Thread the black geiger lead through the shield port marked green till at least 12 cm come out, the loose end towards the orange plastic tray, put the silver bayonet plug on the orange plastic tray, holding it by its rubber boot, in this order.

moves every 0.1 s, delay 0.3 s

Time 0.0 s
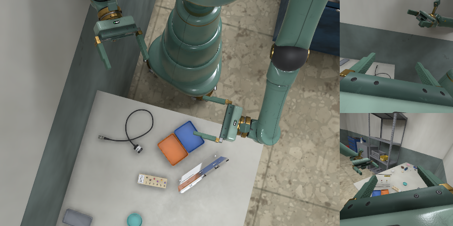C584 R470733311535507407416459465110e468717432 L522766277404507525526508596110e576708312

hold
B502504495
B509514481
B517526464
B522536452
B526541446
B525539448
R499500501 B520532457
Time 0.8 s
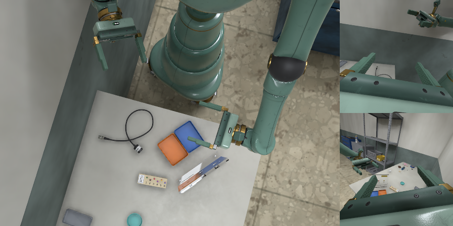C584 R468732307526507404413459473110e477717426 L517765268406507534535508593110e574708297

B513521471
B506509488
hold
hold
hold
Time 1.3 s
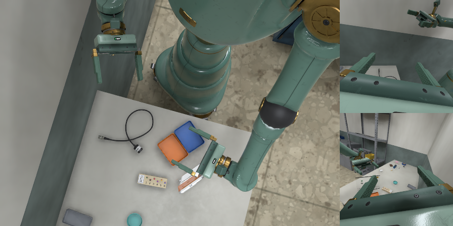C584 R464733298514508401410459484110e489717417 L508766253412507547547508588110e568708275

hold
L500500499
hold
hold
hold
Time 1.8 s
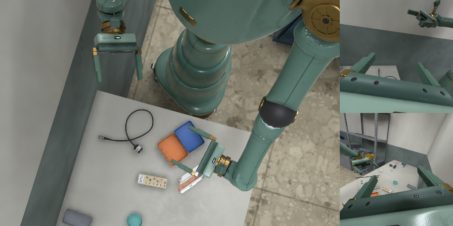C584 R464733299514508401410459484110e489717417 L508766254412507546547508588110e568708276

hold
L493500500500499497495
L483500501499497494484
L472499503498495490500
L462498503497493487488
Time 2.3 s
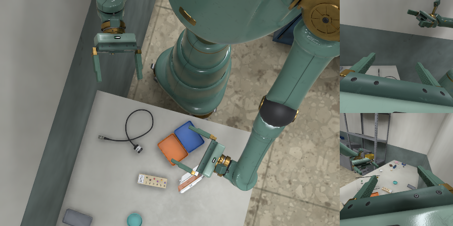C584 R464733299514507401410459484110e489717417 L507766254412508546546507588106e569709278

L455498503496492484500
L453498502496491483487
L452498501496491483500
L453498502496491483487
L452498502496491483500
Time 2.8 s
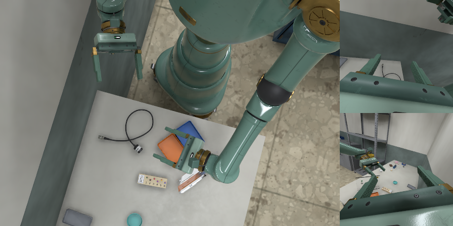C584 R464733299514507401410459484110e489717417 L486765255412533534537501593069e567715293

L453497502495491483488e469495507
L453497502495491482500
L454497502496491482489
L457497501496492483500
L462497501496492484495
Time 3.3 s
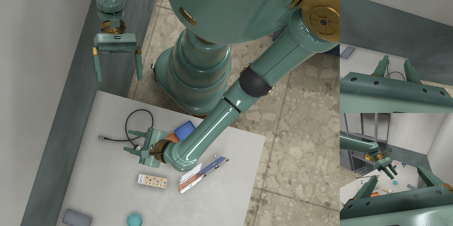C584 R464733299514507401410459484110e489717417 L458764257425564516520498598033e553713296

L471498502497494488500
L481498502498496492500
L491498501
hold
L501500500499500499500
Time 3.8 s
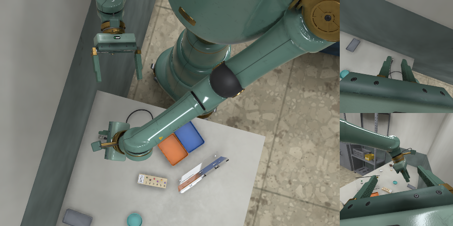C584 R464733299514507401410459484110e489717417 L443763258439579506509500600028e535704294

hold
L500500500500500500500
hold
hold
L501500500
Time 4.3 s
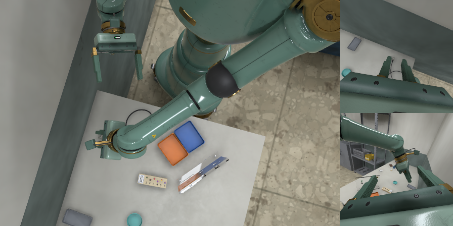C584 R464733299514507401410459484110e489717417 L442763258440580505509500600028e534704294

R501502500e497502501 L501502500
R500505500e494505503 L501506500e501507500
R500509500e493509504 L500510500e500511500
R500513501e493513504 L500513500e500514500
R500517500e493516503 L500516500e500518500
R500520500e494519502 L500520500e500520500
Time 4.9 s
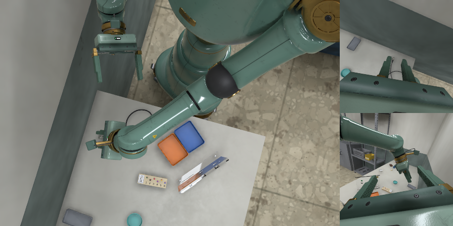C584 R464735299514507401410459484110e487719418 L442766257440580505509500600028e534706294

R500523500e495520501 L500523501e500521500
R500526500e497520500 L500526501e499520499
R500524500e497520500 L500524500e500520499
R501520500e497520502 L500520499e500521500
R501521501e497520502 L501520500e500521500
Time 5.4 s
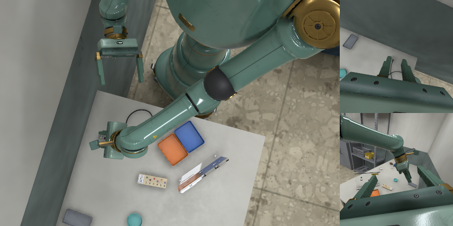C584 R464747299514507401410459484110e484729418 L442778258440580505509500600028e534716294

R500520501e497520501 L501520501e500521500
R500519500e498520501 L500520500e500521500
R500521500e498521501 L500522500e500522500
R500522500e498521501 L500522500e500522500
R501520500e497520501 L501520500e500522501
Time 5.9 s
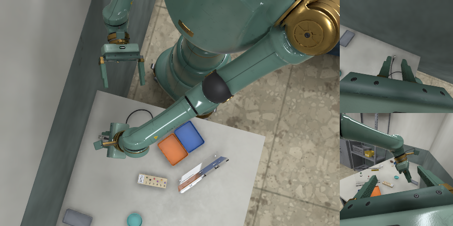C584 R464758299514507401410459484110e483740419 L442789257440580505509500600028e534728293

R501519500e497520501 L501519500e500522501
R500521500e498520501 L500521501e500521500
R500521501e498520500 L500521500e500521499
R500520500e498520501 L500519500e500521500
R500519500e498520501 L500518500e500521501
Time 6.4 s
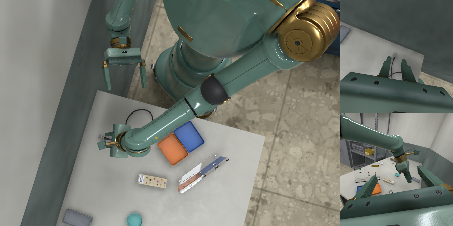C584 R464771299514507401410459484110e482751419 L442802258440580505509500600028e534739294

R500519500e497520501 L500519500e500522500
R500520501e498520501 L500521500e500522500
R500520500e498520501 L500520500e500522500
R501520500e498520500 L500520501e500522500
R501521500e499520500 L501522500e500522500
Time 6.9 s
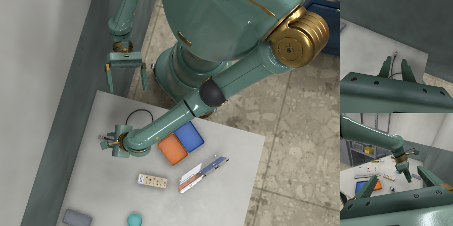C584 R464782299514507401410459484110e480762420 L442813257440580505509500600028e534751294

R500520500e498520501 L501520500e500522501
R500520500e497520501 L500519500e500522501
R500519500e497520501 L500519500e500522500
R500520500e498520501 L500520500e500522500
R500520500e499520501 L500520500e500522500
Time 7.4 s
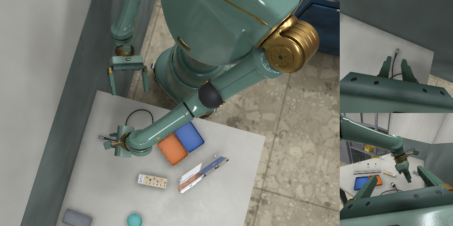C584 R464793299514507401410459484110e479773420 L442824257440580505509500600028e534763294

R500520501e498520501 L500520501e500523501
R500521501e498520501 L500521501e500523501
R501520500e498520500 L500520500e500523500
R501519500e497520501 L500519500e500523500
R500517500e495519502 L501517500e501524501
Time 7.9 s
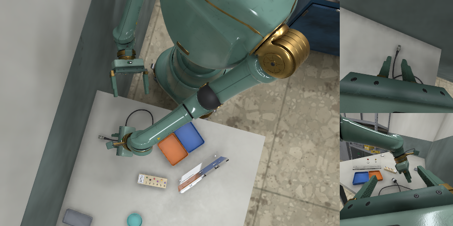C584 R464804299514508401410459484110e478783420 L442835258440580505509500600028e534775294

R500513500e493518503 L500513500e501523502
R501509500e494512502 L500509500e500516502
R500505500e497506501 L500504500e500507501
R500501500e499501500
hold
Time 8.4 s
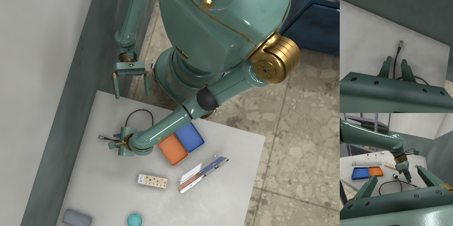C584 R464812299514507401410459484110e475793422 L442842257440580505509500600028e534787295

hold
hold
L500501500
L500503500
L500505501
L500506501
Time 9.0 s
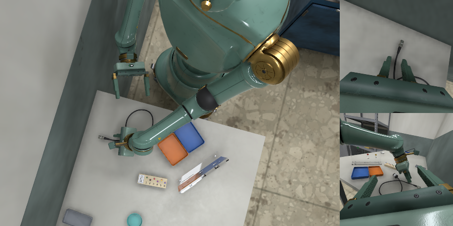C584 R464812299514507401410459484110e475793422 L442843257440580505509500600028e534787295

L500506500
L500506500
L500505500
L500505500
L500506500
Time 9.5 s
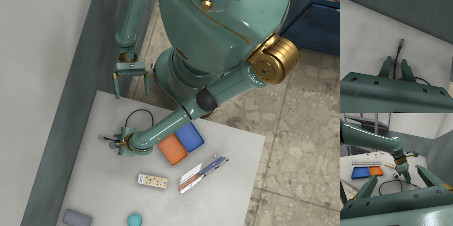C584 R464812299514507401410459484110e475793422 L442846257440580505509500600028e534787294

L500506500
L501506500
L501505500
L500505501
L500500500500500500489
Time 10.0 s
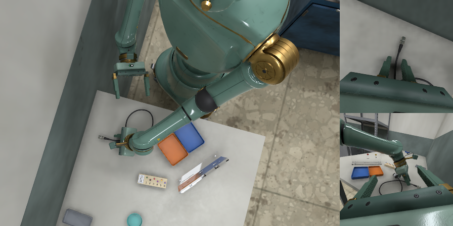C584 R464812299514507401410459484110e475793422 L442849257440580505509500600028e533786293

hold
hold
hold
hold
hold
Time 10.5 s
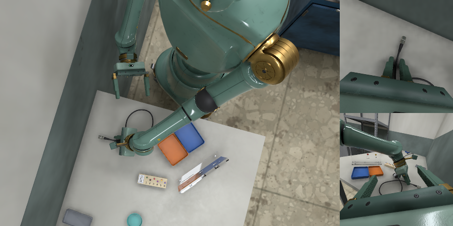C584 R464812299514507401410459484110e475793421 L442849257440580506509500600017e533786293

L500500501500500500483
hold
hold
hold
hold
hold
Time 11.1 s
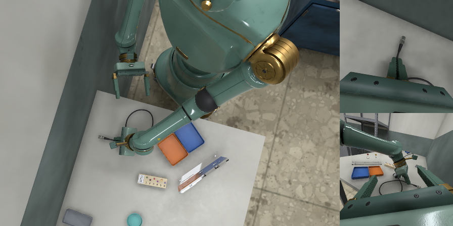C584 R464812299514507401410459484110e475793421 L442849258440580505509500600003e533786293

L500494500500501500500
L500487500500503502500
L500478501501506504500
L501470502501508505500
L500463502501509505500
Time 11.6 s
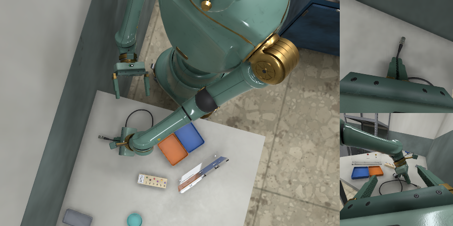C584 R464812299514507401410459484110e475793421 L442845258438578507512500599003e534787294

L500458502501510506500
L500454502501511507500
L500451503501511507500
L499449503502510507500
L499447503502510507500
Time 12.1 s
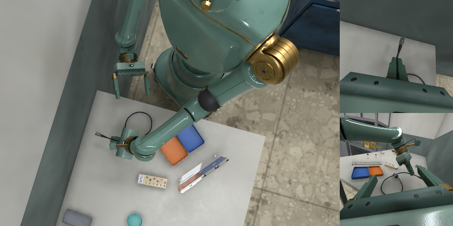C584 R464812299514507401410459484110e475793421 L442823259433571519529502596003e536788294

L500446503502510506500e494492484
L500444503502510505500
L500443503502510505500
L500443503502510506500
L500443504502510506500
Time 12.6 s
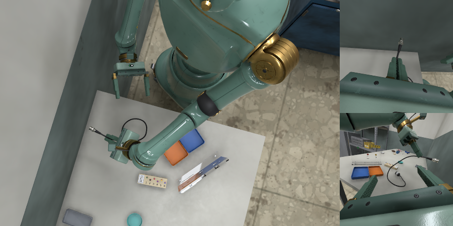C584 R464812299514507401410459484110e475793421 L442798260430564532544503590003e533784287

L500443503502509505500
L501443503502509505500e488479478
L501443503502509506500e488477478
L501444502501509506500e497474468
L502446501501508505500e507469457
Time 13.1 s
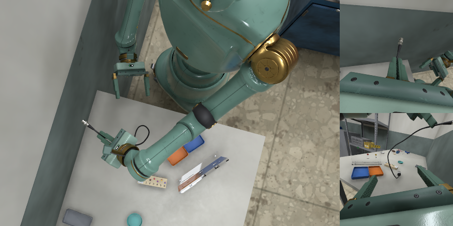C584 R464812299514507401410459484110e475793421 L442764262430554547559507580003e527775276

L504448499501507505500e510467457
L505449497502506505500e506466465
L505450496501506504500e503465472
L505451495501505504500e501464477
L506452494501504504500e500465482
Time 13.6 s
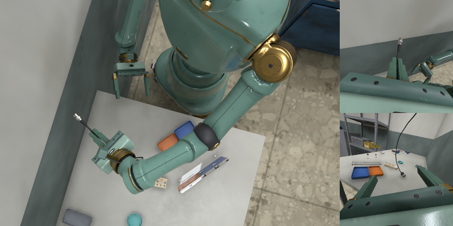C584 R464812299514507401410459484110e475793421 L444736261433548557569511572003e529759257

L507453493500504504500e499466485
L507454492499503504500e502464485
L506455492500503504500e508460483
L507455491500503504500e509459486
L508456490500502503500e503462492
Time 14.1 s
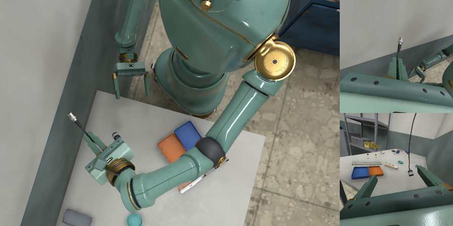C584 R464812299514507401410459484110e475793422 L446713258434544562573516567003e529740246

L508455491500502503500e499463497
L507457492500503503500e496463501
L506460493499503503500e495466505
L505467495499502503500
L504476496
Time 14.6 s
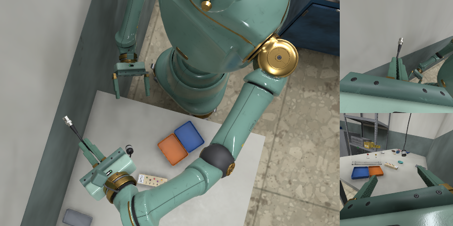C584 R464812299514507401410459484110e475793421 L451687253436539566576520562003e530718243

L503485498500500501500
L502492499
hold
hold
hold
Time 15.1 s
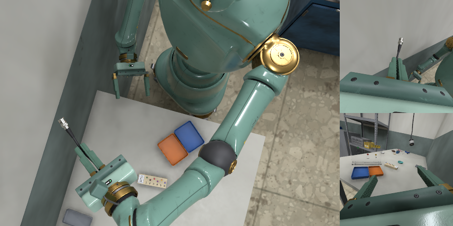C584 R464812299514507401410459484110e475793421 L452678251436538566576523561003e529708244

hold
hold
hold
hold
hold
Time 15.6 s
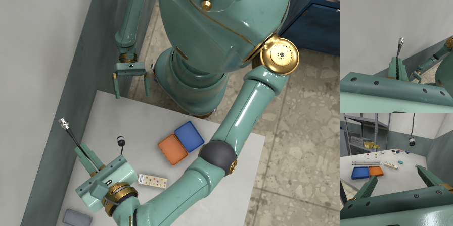C584 R464812299514507401410459484110e475793421 L452678251436538566576523561003e529708244

hold
hold
hold
hold
hold
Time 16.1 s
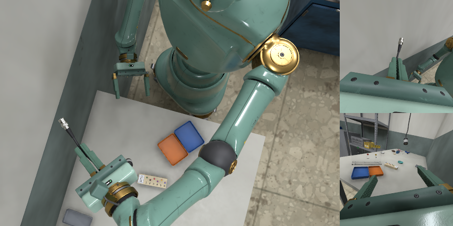C584 R464812299514507401410459484110e475793421 L452678251436538566576523561003e529708244

hold
hold
hold
hold
hold
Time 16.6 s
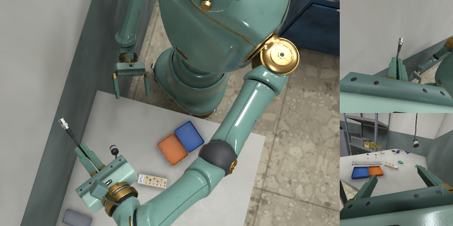C584 R464812299514507401410459484110e475793421 L452678251436538566576523561003e529708244

hold
hold
hold
hold
hold
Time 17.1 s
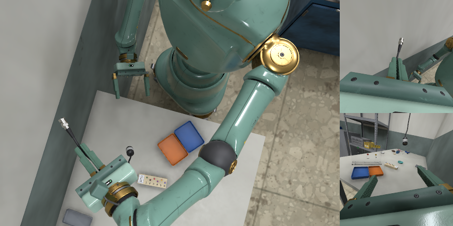C584 R464812299514507401410459484110e475793421 L452678251436538566576523561003e529708244

hold
hold
hold
hold
hold
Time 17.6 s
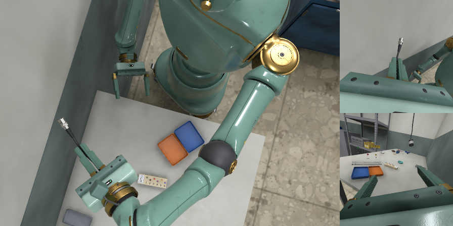C584 R464812299514507401410459484110e475793421 L452678251436538566576523561003e529708244

hold
hold
hold
hold
hold
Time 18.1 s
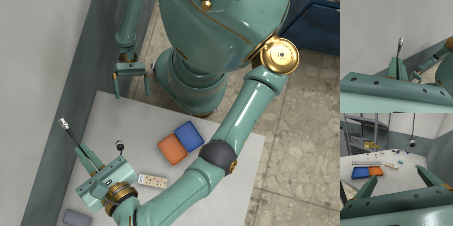C584 R464812299514507401410459484110e475793421 L452678251436538566576523561003e529708244

hold
hold
hold
hold
hold
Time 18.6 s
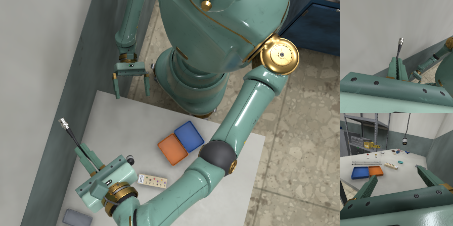C584 R464812299514507401410459484110e475793421 L452678251436538566576523561003e529708244

hold
hold
hold
hold
hold
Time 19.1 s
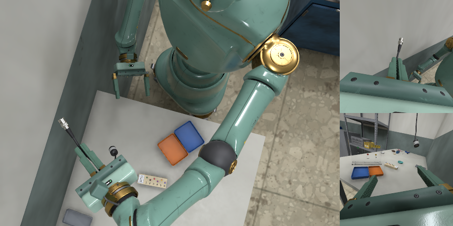C584 R464812299514507401410459484110e475793421 L452678251436538566576523561003e529708244

hold
hold
hold
hold
hold
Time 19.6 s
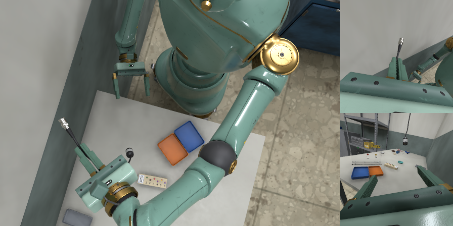C584 R464812299514507401410459484110e475793421 L452678251436538566576523561003e529708244

hold
hold
hold
hold
hold
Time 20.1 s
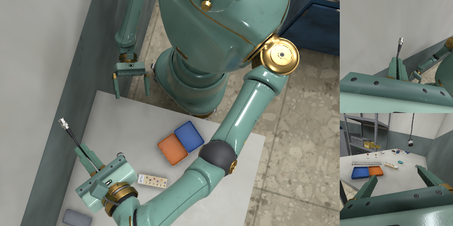C584 R464812299514507401410459484110e475793421 L452678251436538566576523561003e529708244

hold
hold
hold
hold
hold
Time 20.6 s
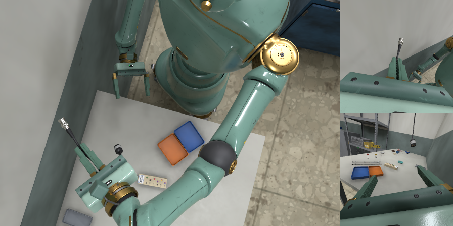C584 R464812299514507401410459484110e475793421 L452678251436538566576523561003e529708244

hold
hold
hold
hold
hold
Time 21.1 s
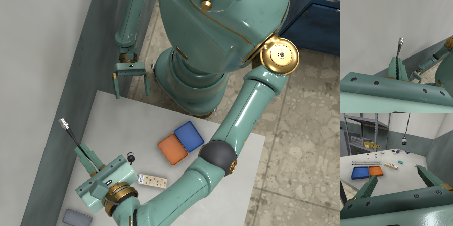C584 R464812299514507401410459484110e475793421 L452678251436538566576523561003e529708244

B498504501
B496510501
B494516502
B492522503
B490528503
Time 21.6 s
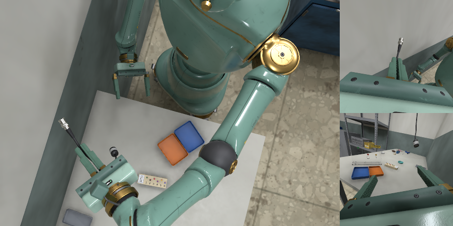C584 R467812298514507401410459484110e477793421 L455678250436538566576523561003e532708244

B488533504
B486537505
B485540505
B484543505
B483545506
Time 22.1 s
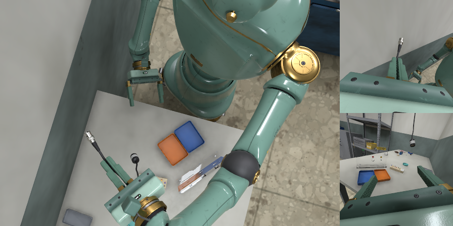C584 R482812290515507401410459483110e491793412 L471678242435538565575523562003e548708236

B482546506
B482546506
B483545506
B483544506
B484541505
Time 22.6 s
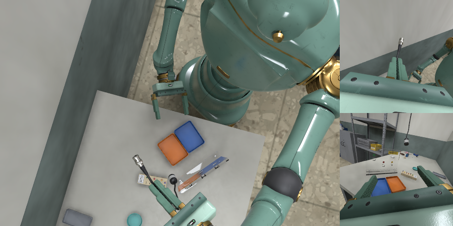C584 R510812277518507402411459481110e514793401 L500678228433538564574523564003e575708226

B486538504
B487534504
B489529504
B491524503
B493518502
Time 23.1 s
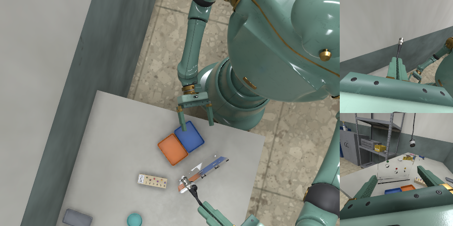C584 R532812267519508402411459479110e534793391 L522678218432538563572523565003e598708217

B496512502
hold
hold
hold
hold
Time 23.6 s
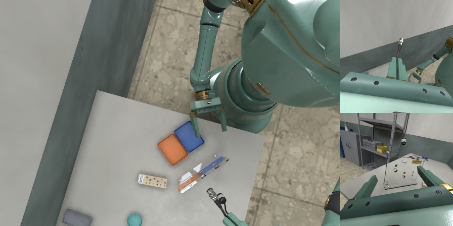C584 R539812264520508402411459479110e542793387 L530678215431538562572523566003e607708213

hold
hold
hold
hold
hold
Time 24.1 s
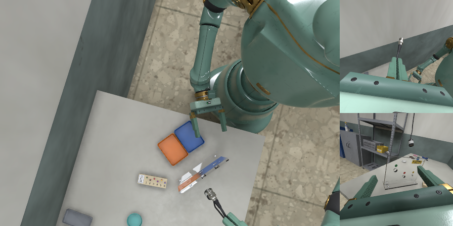C584 R539812264520508402411459479110e542793387 L530678215431538562572523566003e607708213

hold
hold
hold
hold
hold
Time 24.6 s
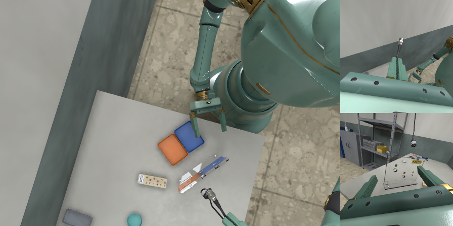C584 R539812264520507402411459479110e542793387 L530678215431538562572523566003e607708213

hold
hold
hold
hold
hold
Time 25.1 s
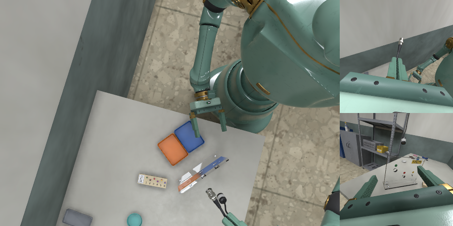C584 R539812264520507402411459479110e541793387 L529678215431538562572523566003e607708213

hold
hold
hold
hold
hold
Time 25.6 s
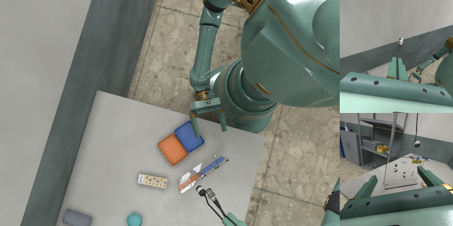C584 R539812264520507402411459479110e542793387 L529678215431538562572523566003e607708213

hold
hold
hold
hold
hold
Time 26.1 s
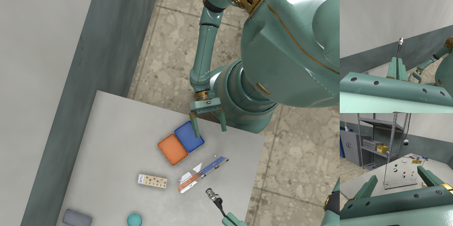C584 R539812264520507402411459479110e542793387 L529678215431538562572523566003e607708213

hold
hold
hold
hold
hold
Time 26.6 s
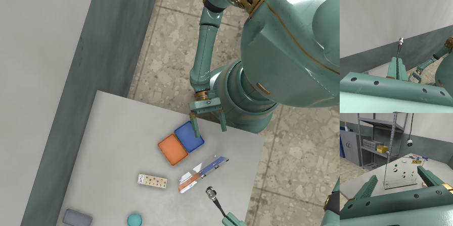C584 R539812264520507402411459479110e542793387 L529678215431538562572523566003e607708213

hold
hold
hold
hold
hold
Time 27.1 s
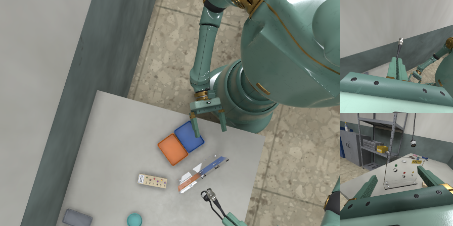C584 R539812264520507402411459479110e542793387 L529678215431538562572523566003e607708213

hold
hold
hold
hold
hold
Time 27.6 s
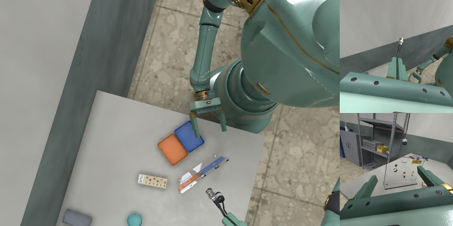C584 R539812264520507402411459479110e542793387 L529678215431538562572523566003e607708213

hold
hold
hold
hold
hold
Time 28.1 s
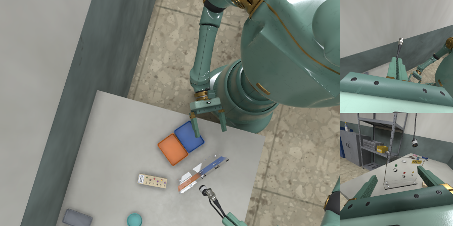C584 R539812264520507402411459479110e542793387 L529678215431538562572523566003e607708213

hold
hold
hold
hold
hold
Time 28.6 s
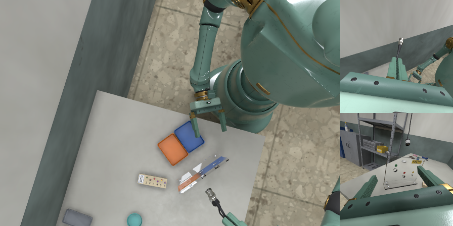C584 R539812264520507402411459479110e542793387 L529678215431538562572523566003e607708213

hold
hold
hold
hold
hold
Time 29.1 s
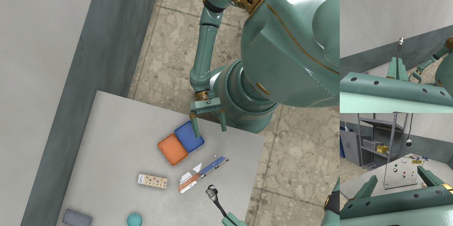C584 R539812264520507402411459479110e542793387 L529678215431538562572523566003e607708213

hold
hold
hold
hold
hold
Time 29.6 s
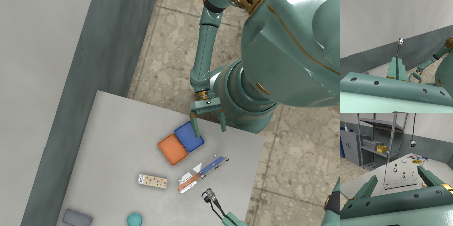C584 R539812264520507402411459479110e542793387 L529678215431538562572523566003e607708213

hold
hold
hold
hold
hold
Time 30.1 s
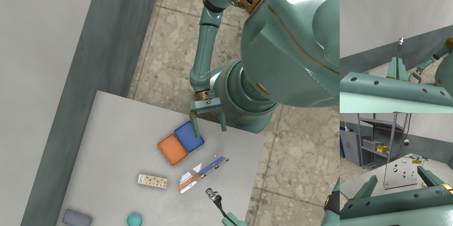C584 R539812264520507402411459479110e542793387 L529678215431538562572523566003e607708213

hold
hold
hold
hold
hold
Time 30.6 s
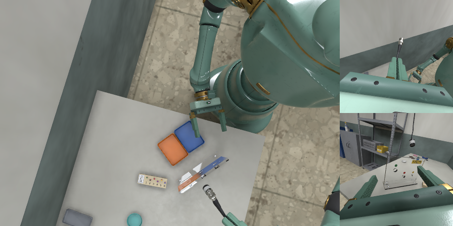C584 R539812264520507402411459479110e542793387 L529678215431538562572523566003e607708213

hold
hold
hold
hold
hold
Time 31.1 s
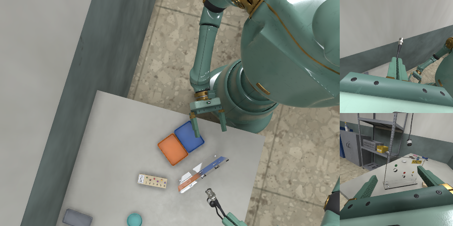C584 R539812264520507402411459479110e542793387 L529678215431538562572523566003e607708213

hold
hold
hold
hold
hold
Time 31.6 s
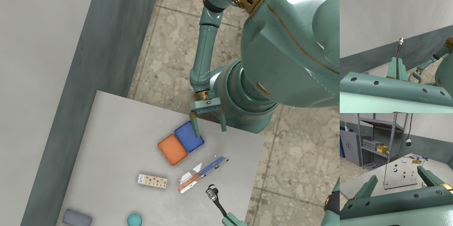C584 R539812264520507402411459479110e542793387 L529678215431538562572523566003e607708213

hold
hold
hold
hold
hold
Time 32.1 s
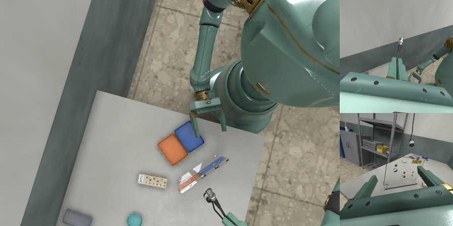C584 R539812264520507402411459479110e542793387 L529678215431538562572523566003e607708213

hold
hold
hold
hold
hold
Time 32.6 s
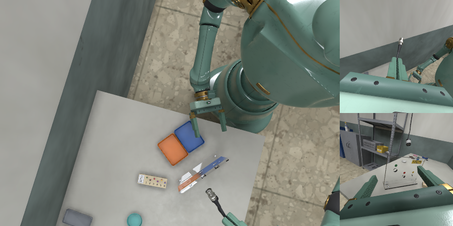C584 R539812264520507402411459479110e542793387 L529678215431538562572523566003e607708213

hold
hold
hold
hold
hold
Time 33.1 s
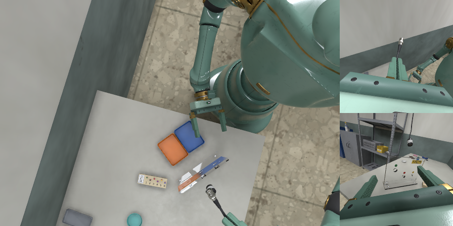C584 R539812264520507402411459479110e542793387 L529678215431538562572523566003e607708213

hold
hold
hold
hold
hold
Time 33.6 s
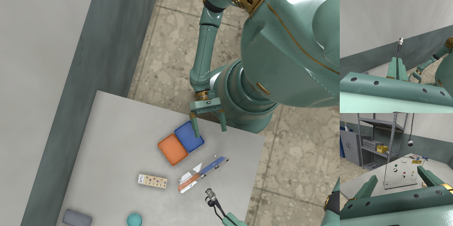C584 R539812264520507402411459479110e542793387 L529678215431538562572523566003e607708213

hold
hold
hold
hold
hold
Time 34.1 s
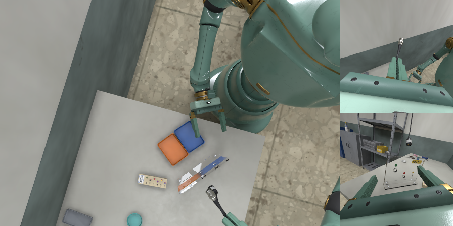C584 R539812264520507402411459479110e542793387 L529678215431538562572523566003e607708213

hold
hold
hold
hold
hold
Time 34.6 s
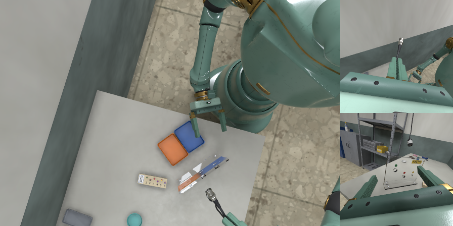C584 R539812264520507402411459479110e542793387 L529678215431538562572523566003e607708213

hold
hold
hold
hold
hold
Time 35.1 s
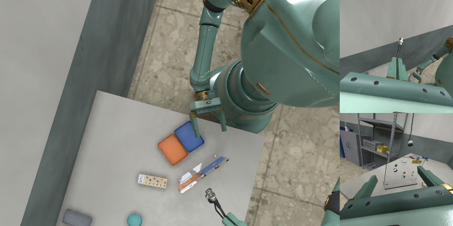C584 R539812264520507402411459479110e542793387 L529678215431538562572523566003e607708213

hold
hold
hold
hold
hold
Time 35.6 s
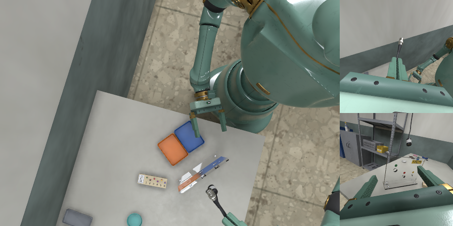C584 R539812264520507402411459479110e542793387 L529678215431538562572523566003e607708213

hold
hold
hold
hold
hold
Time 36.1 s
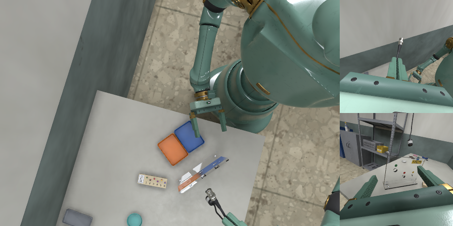C584 R539812264520507402411459479110e542793387 L529678215431538562572523566003e607708213

hold
hold
hold
hold
hold
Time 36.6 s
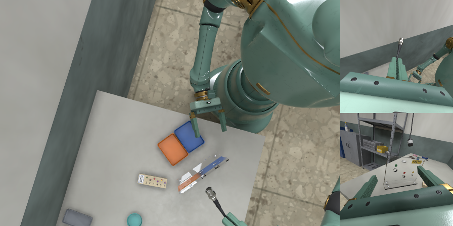C584 R539812264520507402411459479110e542793387 L529678215431538562572523566003e607708213

hold
hold
hold
hold
hold
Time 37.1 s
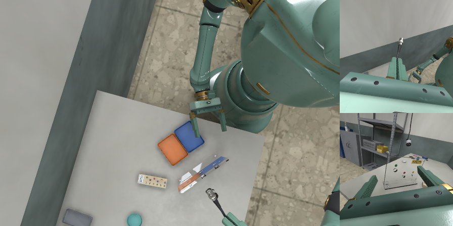C584 R539812264520507402411459479110e542793387 L529678215431538562572523566003e607708213

hold
hold
hold
hold
hold
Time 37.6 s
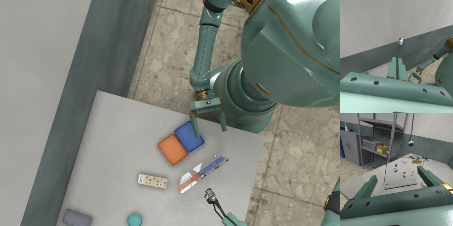C584 R539812264520507402411459479110e542793387 L529678215431538562572523566003e607708213

hold
hold
hold
hold
hold
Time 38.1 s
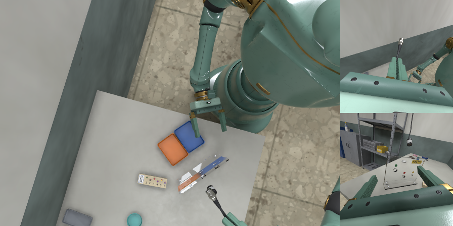C584 R539812264520507402411459479110e542793387 L529678215431538562572523566003e607708213

hold
hold
hold
hold
hold
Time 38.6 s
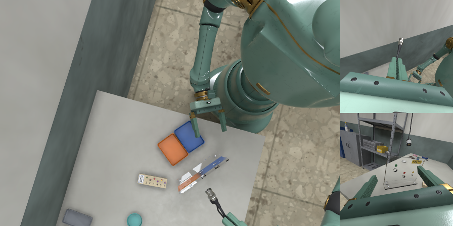C584 R539812264520507402411459479110e542793387 L529678215431538562572523566003e607708213

hold
hold
hold
hold
hold
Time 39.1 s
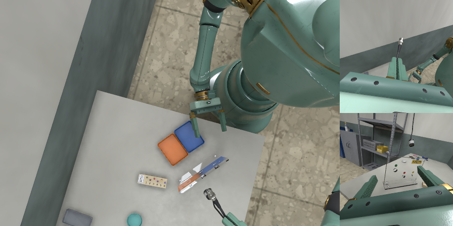C584 R539812264520507402411459479110e542793387 L529678215431538562572523566003e607708213

hold
hold
hold
hold
hold
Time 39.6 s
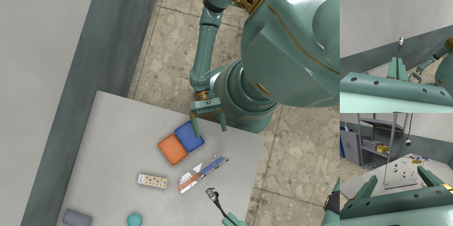C584 R539812264520507402411459479110e542793387 L529678215431538562572523566003e607708213

hold
hold
hold
hold
hold
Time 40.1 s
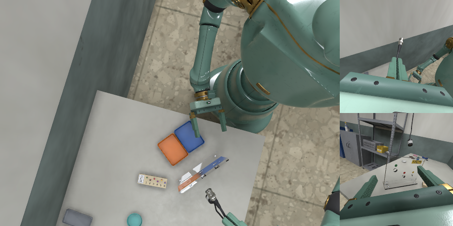C584 R539812264520507402411459479110e542793387 L529678215431538562572523566003e607708213

hold
hold
hold
hold
hold
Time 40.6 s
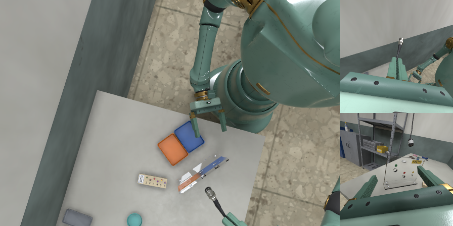C584 R539812264520507402411459479110e542793387 L529678215431538562572523566003e607708213

hold
hold
hold
hold
hold
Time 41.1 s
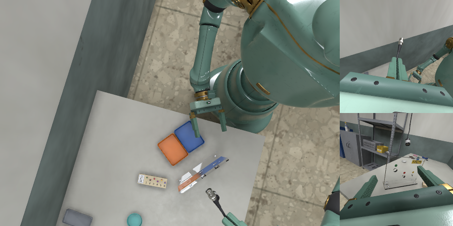C584 R539812264520507402411459479110e542793387 L529678215431538562572523566003e607708213

hold
hold
hold
hold
hold
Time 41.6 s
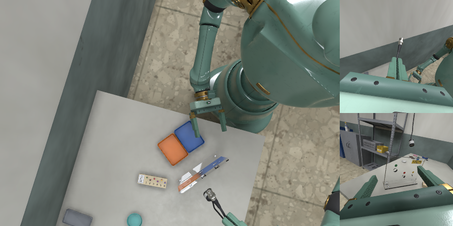C584 R539812264520507402411459479110e542793387 L529678215431538562572523566003e607708213

hold
hold
hold
hold
hold
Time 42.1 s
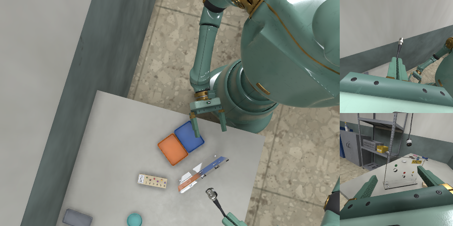C584 R539812264520507402411459479110e542793387 L529678215431538562572523566003e607708213

hold
hold
hold
hold
hold
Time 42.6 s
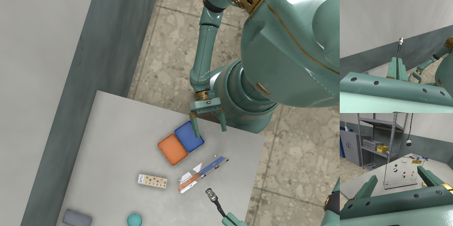C584 R539812264520507402411459479110e542793387 L529678215431538562572523566003e607708213

hold
hold
hold
hold
hold
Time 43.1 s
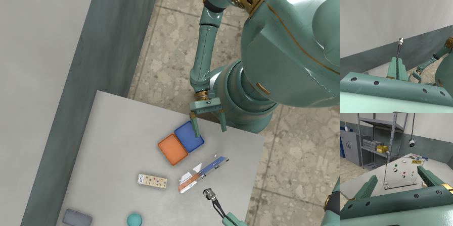C584 R539812264520507402411459479110e542793387 L529678215431538562572523566003e607708213

hold
hold
hold
hold
hold
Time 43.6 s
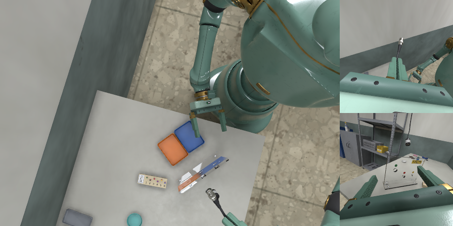C584 R539812264520507402411459479110e542793387 L529678215431538562572523566003e607708213

hold
hold
hold
hold
hold
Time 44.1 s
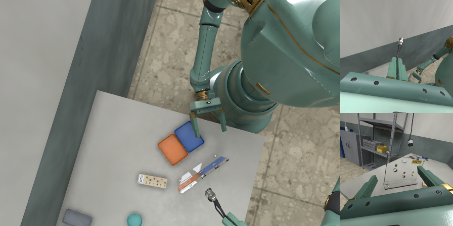C584 R539812264520507402411459479110e542793387 L529678215431538562572523566003e607708213

hold
hold
hold
hold
hold
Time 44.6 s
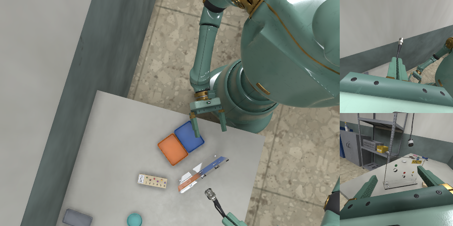C584 R539812264520507402411459479110e542793387 L529678215431538562572523566003e607708213

hold
hold
hold
hold
hold
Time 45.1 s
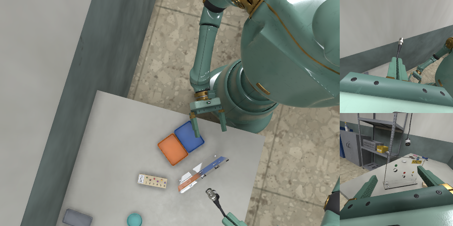C584 R539812264520507402411459479110e542793387 L529678215431538562572523566003e607708213

hold
hold
hold
hold
hold
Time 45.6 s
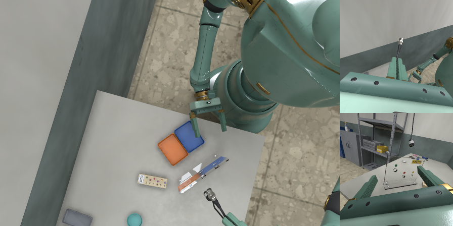C584 R539812264520507402411459479110e542793387 L529678215431538562572523566003e607708213

hold
hold
hold
hold
hold
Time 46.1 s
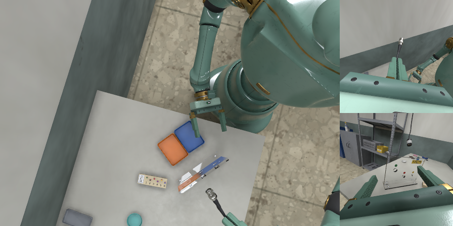C584 R539812264520507402411459479110e542793387 L529678215431538562572523566003e607708213

hold
hold
hold
hold
hold
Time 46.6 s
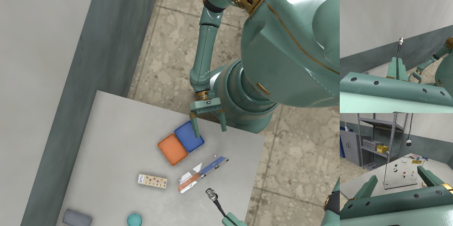C584 R539812264520507402411459479110e542793387 L529678215431538562572523566003e607708213

hold
hold
hold
hold
hold
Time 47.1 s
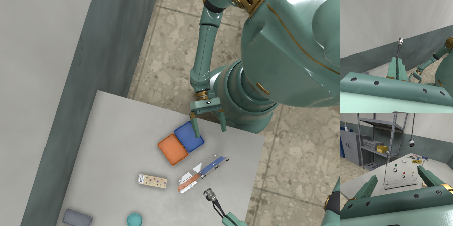C584 R539812264520507402411459479110e542793387 L529678215431538562572523566003e607708213

hold
hold
hold
hold
hold
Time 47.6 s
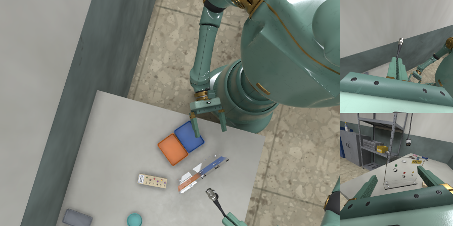C584 R539812264520507402411459479110e542793387 L529678215431538562572523566003e607708213

hold
hold
hold
hold
hold
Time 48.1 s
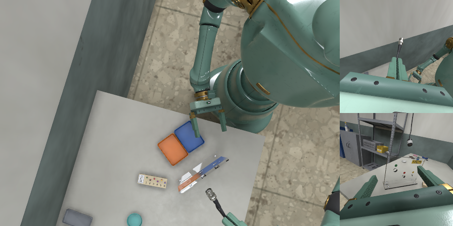C584 R539812264520507402411459479110e542793387 L529678215431538562572523566003e607708213

hold
hold
hold
hold
hold
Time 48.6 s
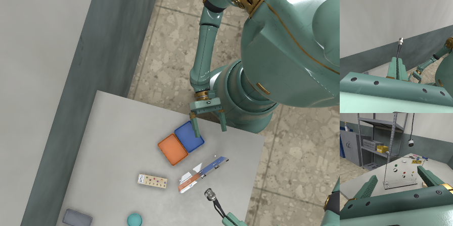C584 R539812264520507402411459479110e542793387 L529678215431538562572523566003e607708213

hold
hold
hold
hold
hold
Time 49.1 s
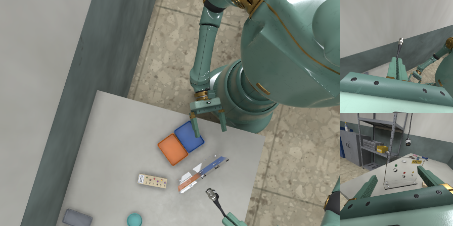C584 R539812264520507402411459479110e542793387 L529678215431538562572523566003e607708213

hold
hold
hold
hold
hold
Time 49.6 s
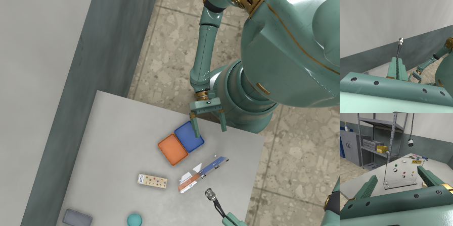C584 R539812264520507402411459479110e542793387 L529678215431538562572523566003e607708213

hold
hold
hold
hold
hold
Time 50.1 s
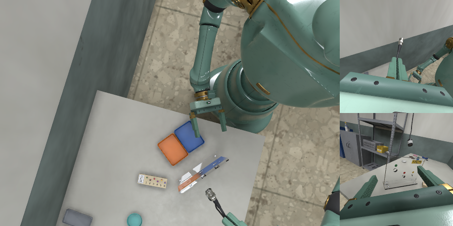C584 R539812264520507402411459479110e542793387 L529678215431538562572523566003e607708213

hold
hold
hold
hold
hold
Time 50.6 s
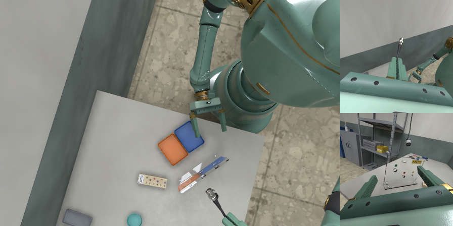C584 R539812264520507402411459479110e542793387 L529678215431538562572523566003e607708213

hold
hold
hold
hold
hold
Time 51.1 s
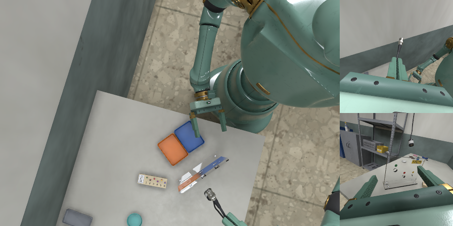C584 R539812264520507402411459479110e542793387 L529678215431538562572523566003e607708213

hold
hold
hold
hold
hold
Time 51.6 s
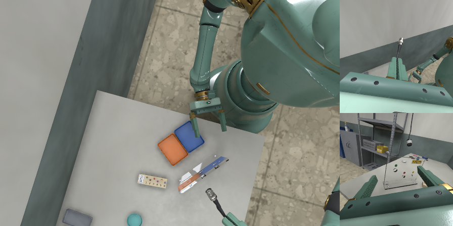C584 R539812264520507402411459479110e542793387 L529678215431538562572523566003e607708213

hold
hold
hold
hold
hold
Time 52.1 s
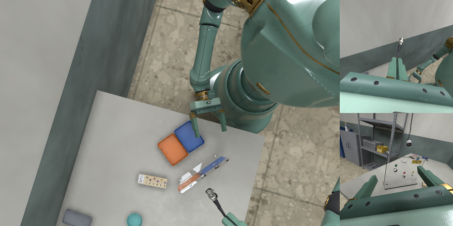C584 R539812264520507402411459479110e542793387 L529678215431538562572523566003e607708213

hold
hold
hold
hold
hold
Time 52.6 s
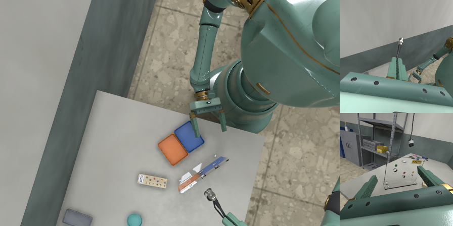C584 R539812264520507402411459479110e542793387 L529678215431538562572523566003e607708213

hold
hold
hold
hold
hold
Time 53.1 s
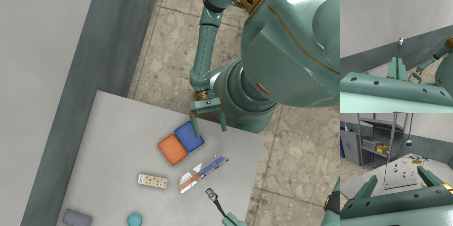C584 R539812264520507402411459479110e542793387 L529678215431538562572523566003e607708213

hold
hold
hold
hold
hold
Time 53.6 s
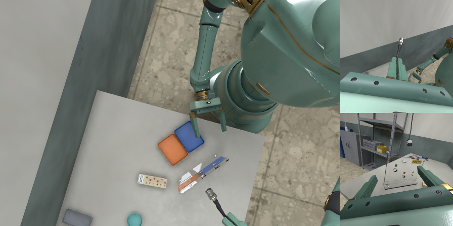C584 R539812264520507402411459479110e542793387 L529678215431538562572523566003e607708213

hold
hold
hold
hold
hold
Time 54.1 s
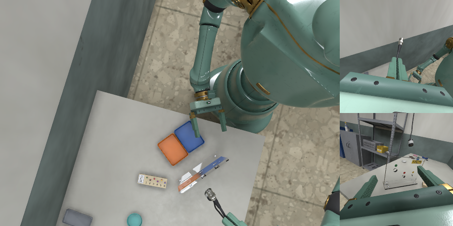C584 R539812264520507402411459479110e542793387 L529678215431538562572523566003e607708213

hold
hold
hold
hold
hold
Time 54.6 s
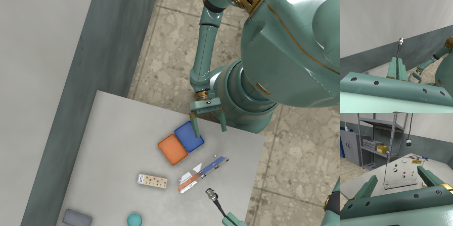C584 R539812264520507402411459479110e542793387 L529678215431538562572523566003e607708213

hold
hold
hold
hold
hold
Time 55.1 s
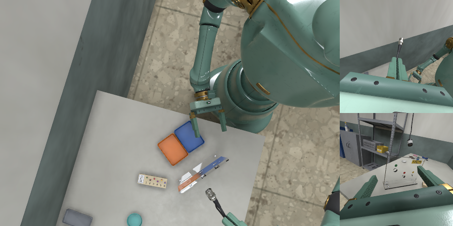C584 R539812264520507402411459479110e542793387 L529678215431538562572523566003e607708213

hold
hold
hold
hold
hold
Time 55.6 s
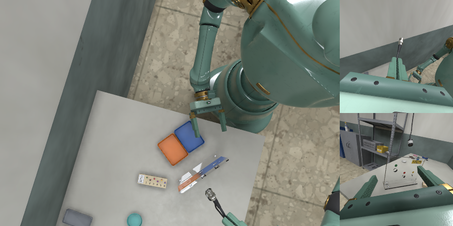C584 R539812264520507402411459479110e542793387 L529678215431538562572523566003e607708213

hold
hold
R500500498501499500500 L500504499500500499500
R500501496503498501493 L499510497
R501502492505496502500 L498518493500499497500
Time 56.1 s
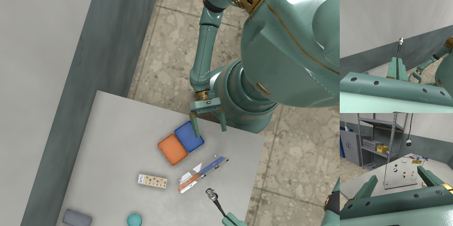C584 R539812264520507402411459479110e542793387 L529678215431538562572523566003e607708213

R500503490507495502494 L498525490499499496500
R499504489508495502500 L497532488499499495500
R499504489509495503494 L497537487499499494500
R499503488509494503500e473492482 L497539486499499493500
R499504488509494503493e485497481 L497539486499498493500
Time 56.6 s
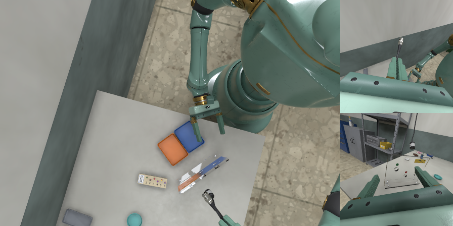C584 R539814258527520406415459467091e526790382 L528691210433543561572518566003e608713212

R500505488510495504500e493500481 L497538487499498494500
R500505488511496504493 L498536489499499495500
R499505489511497504500 L499535491499499495500
R499505489511498504493 L500534493499499496500
R500505490511499504500 L500532495499499496500
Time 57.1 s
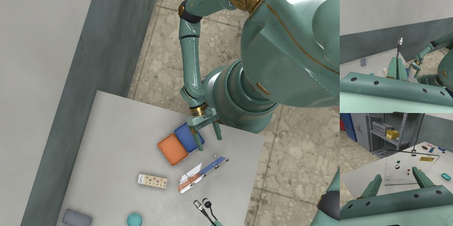C584 R538816252534538414421461452077e518788372 L526712203437552559573511568003e608720212

R501505490510500504493 L501531497499499496500
R500506491510501505500 L501529499499499497500e502519501
R500506492511502504493 L502528499500499498500e503520501
R500505493511503504500 L502528499500499498500e504519501
R500505494510504504493 L502529498499499497500e504517502
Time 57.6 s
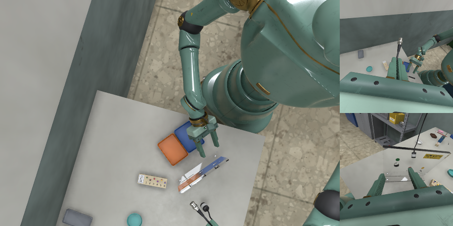C584 R538820246530557424425465444056e518789362 L526729201440556556572507569003e609729212

R501505495510504504500 L504531499499499497500
R501505495510504503495 L505534500499499497500
R501505496509505503500 L508536501500500498500
R501505497508504503500e512502486 L512539502500501498500
R501503498506503502500e514503489 L515542504499502498500
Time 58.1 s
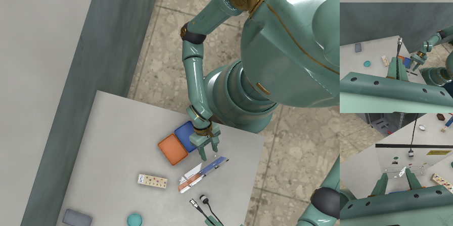C584 R538822243522571433423471443044e521790352 L528745200441560555571505571003e612739213

R501501499504503501500 L518543504499502498500
R501501500 L519544505499502498500
R500500500501500500497 L519544505499502498500e516527508
R500500500500500500497 L519544505500502498500
L519544505500503498500
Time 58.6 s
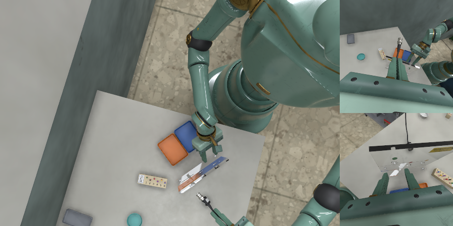C584 R538824242517578439420474445044e526791347 L537770202445563555573503568003e621753215

L520544505499503498500
L520544505499502498500
L519545505499502498500
L519545505499502499500e510519513
L519544505499502499500e508518513
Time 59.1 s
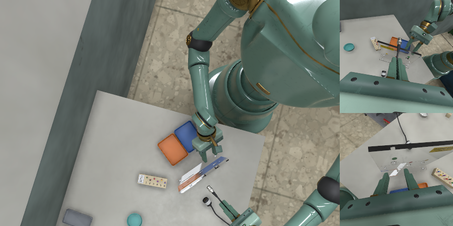C584 R538824242517578439420474445041e526791347 L547794205450565557576501565003e629765220

L518542506499502498500e507515512
L514538507499502498500
L511533510
L506526512499501499500
L502520514
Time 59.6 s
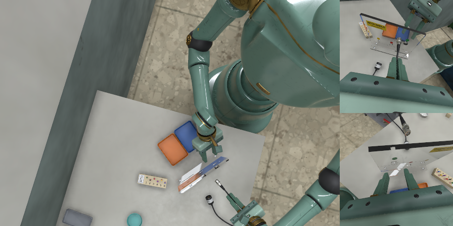C584 R538824242517578439420474445041e526791347 L556817208454567558578500562003e633774226

L499513513
L498507510
L498503506
hold
hold
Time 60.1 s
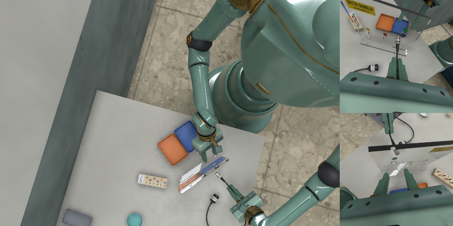C584 R538824242517578439420474445041e526791347 L557825214454568558579500562003e635778230

hold
L501500501500501500500
L501500502500503500500
L500500503500504500500
L500500502500504500500
L501500503500504500500
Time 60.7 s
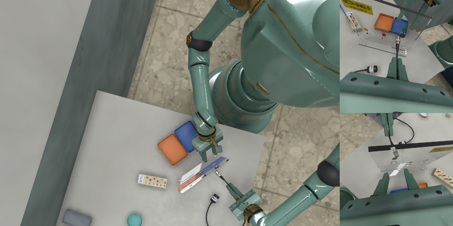C584 R538824242517578439420474445041e526791347 L557826214456568559580500560003e634778230

L500500503500503500500
L500500503500503500500
L500500503500504500500
L499500504
L497500505
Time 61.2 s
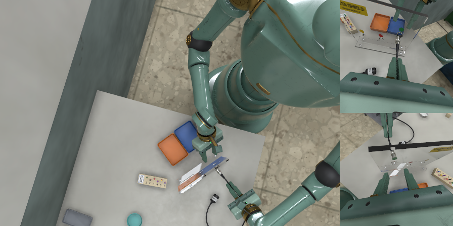C584 R538824242517578439420474445041e526791347 L557826216460568562584500554003e632777230

L496500507
L495499508
L494499509
L493499511
L492500513
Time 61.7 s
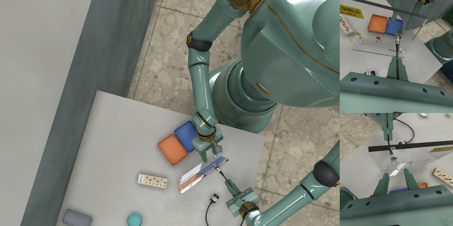C584 R538824242517578439420474445041e526791347 L555826219461568562585500553003e631778231

L490500515
L488500517
L488499518
L490499515
L492499512
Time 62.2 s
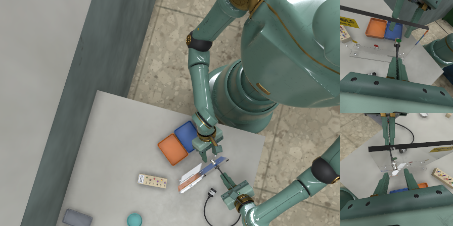C584 R538824242517578439420474445041e526791347 L550826226461568562585500553003e629780234

L496499507
hold
hold
hold
hold
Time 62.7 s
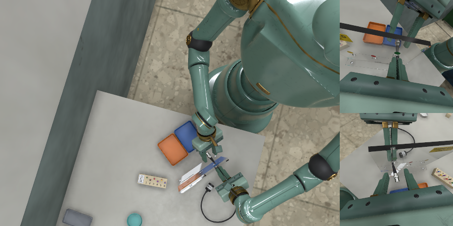C584 R538824242517578439420474445041e526791347 L546826231461568562585500553003e628781235

L500500500
R501500499500500500495e505502498
R503501496e510503495
R505502494501500500493e512503493
R506502493e513502492
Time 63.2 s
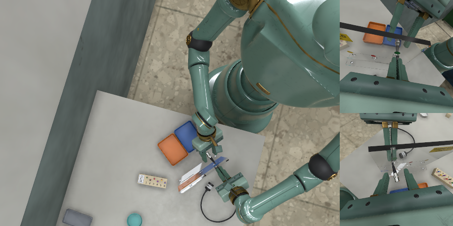C584 R539825242517578439420474445036e527791347 L546826231461568562585500553003e628781235

R506503493500500501494e513502492
R505502493e512502493
R504502495500500500500e509501495
Re505501497 Le499502503
hold
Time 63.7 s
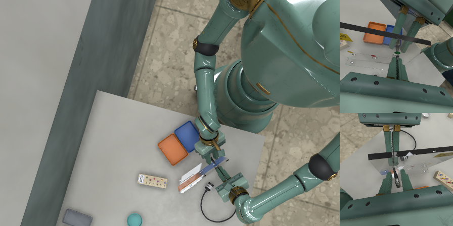C584 R541826238516578440421474445024e533792343 L546826231461568562585500553003e628781235

hold
R500499500500500500476
hold
hold
hold
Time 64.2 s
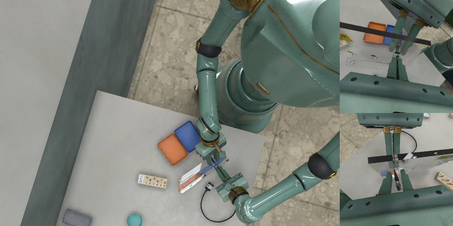C584 R542826238517578440421474445009e534793342 L546826231461568562585500553003e628782236

hold
hold
L500500501500500500517
hold
hold
hold
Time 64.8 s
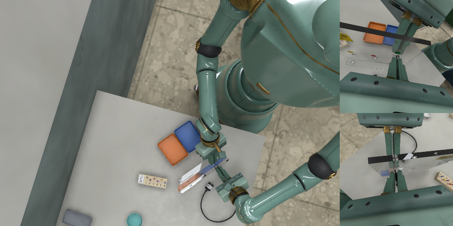C584 R542826238517578440421474445008e534793342 L546826231461568562585500553020e628782236

R499500503 L501496499500500500505
R496500507500499500500e502502506 L503491497
R492500512499498499500e500503511 L505482494500500500511
R488500517499498499500e493502517 L507473491
R482502520499497499500 L509465487500500500504
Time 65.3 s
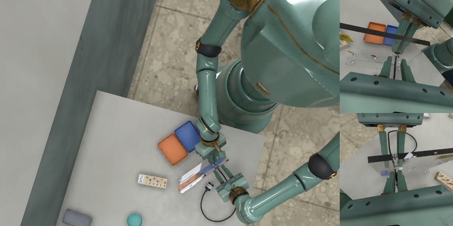C584 R540826239518578440421474444008e535793343 L547824230461568562585500553036e629781235

R476504520499496498500 L511459483
R472507517499495497500 L512459482
R470509511499494497500 L512463484
R468511504498494497500 L510470487
R468513498498494496500 L506479491e503491492
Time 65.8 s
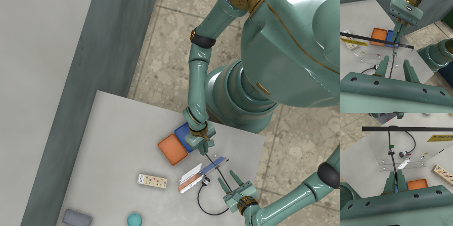C584 R529828249525576440424476439008e527792353 L552804222461568562585500553040e635775227

R468514495498494496500 L503488495
R469514493498493497500
R472515493499494498500 L501499500
R477516494499495498500
R485516496499497499500
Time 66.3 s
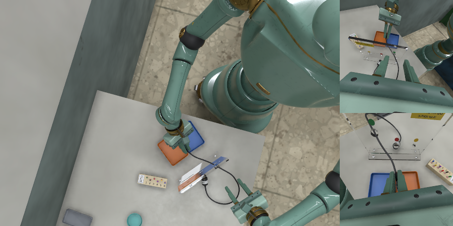C584 R513835247536572440430479432008e518787348 L555796219461568562585500553040e637770222

R493513499
R499509501
hold
hold
L500500500
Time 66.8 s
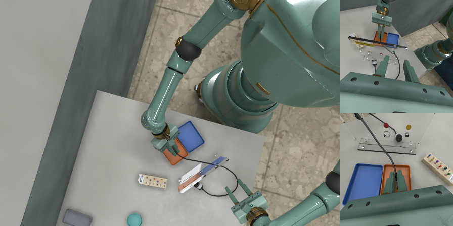C584 R506842245541570441433479429008e516784339 L555796219461568562585500553040e637770222

hold
hold
hold
hold
R500500500
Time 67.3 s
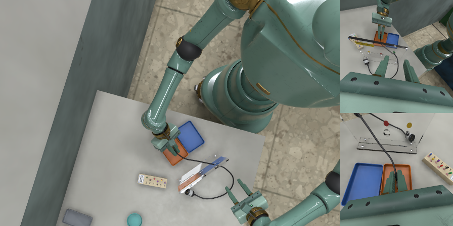C584 R506843246541570441433479429008e516784339 L555796218461568562585500553040e637770222

R500503500
R500507500
R499508500
R499508500
R500506499
R500504499500500500500
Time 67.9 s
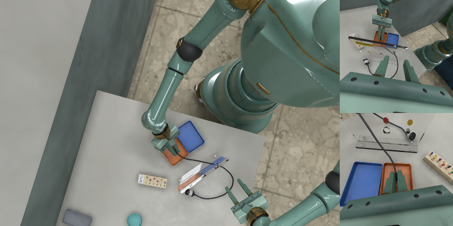C584 R506846246541570441433479429008e517784338 L555796218461568562585500553040e637770222

hold
R500501501
hold
hold
hold
R500500501500500500514
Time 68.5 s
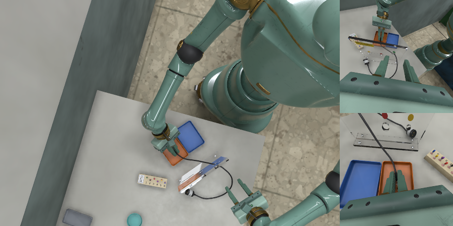C584 R506847245541570441433479429008e517783336 L555796219461568562585500553040e637770222

R500499501500500500517
R500493501
R500485501500500500506
R500474502
R502464505500500500504
R502456512
R502453516500500499504
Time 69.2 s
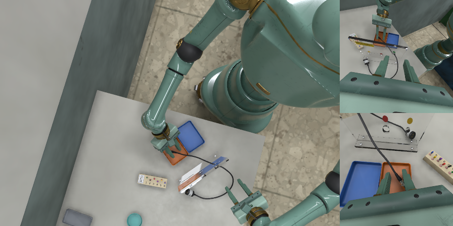C584 R506841246541570441433479429031e516784340 L555796218461568562585500553040e637770222

R503455517
R503461516
R502471512
R501481507
R500490503
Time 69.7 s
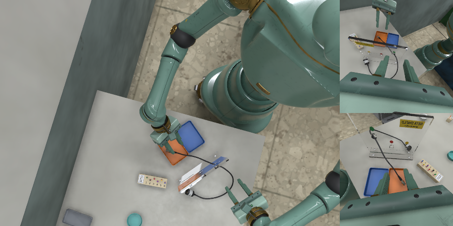C584 R507820252540570441433479429039e509783353 L555796219461568562585500553040e637770222

hold
hold
hold
hold
hold
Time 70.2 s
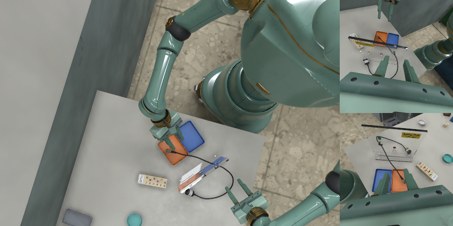C584 R507813255541570441433479429039e507781356 L555796219461568562585500553040e637770222

hold
hold
hold
hold
hold
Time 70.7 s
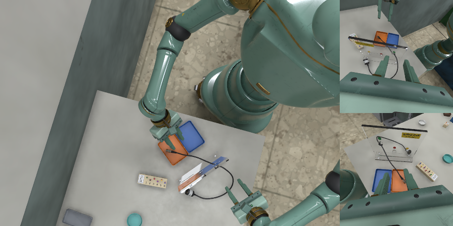C584 R507813255541570441433479429039e507781355 L555796219461568562585500553040e637770222

hold
hold
hold
hold
hold
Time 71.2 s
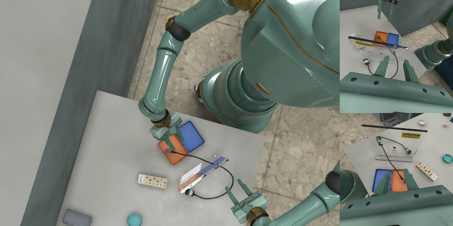C584 R507813255541570441433479429039e507781355 L555796219461568562585500553040e637770222

done
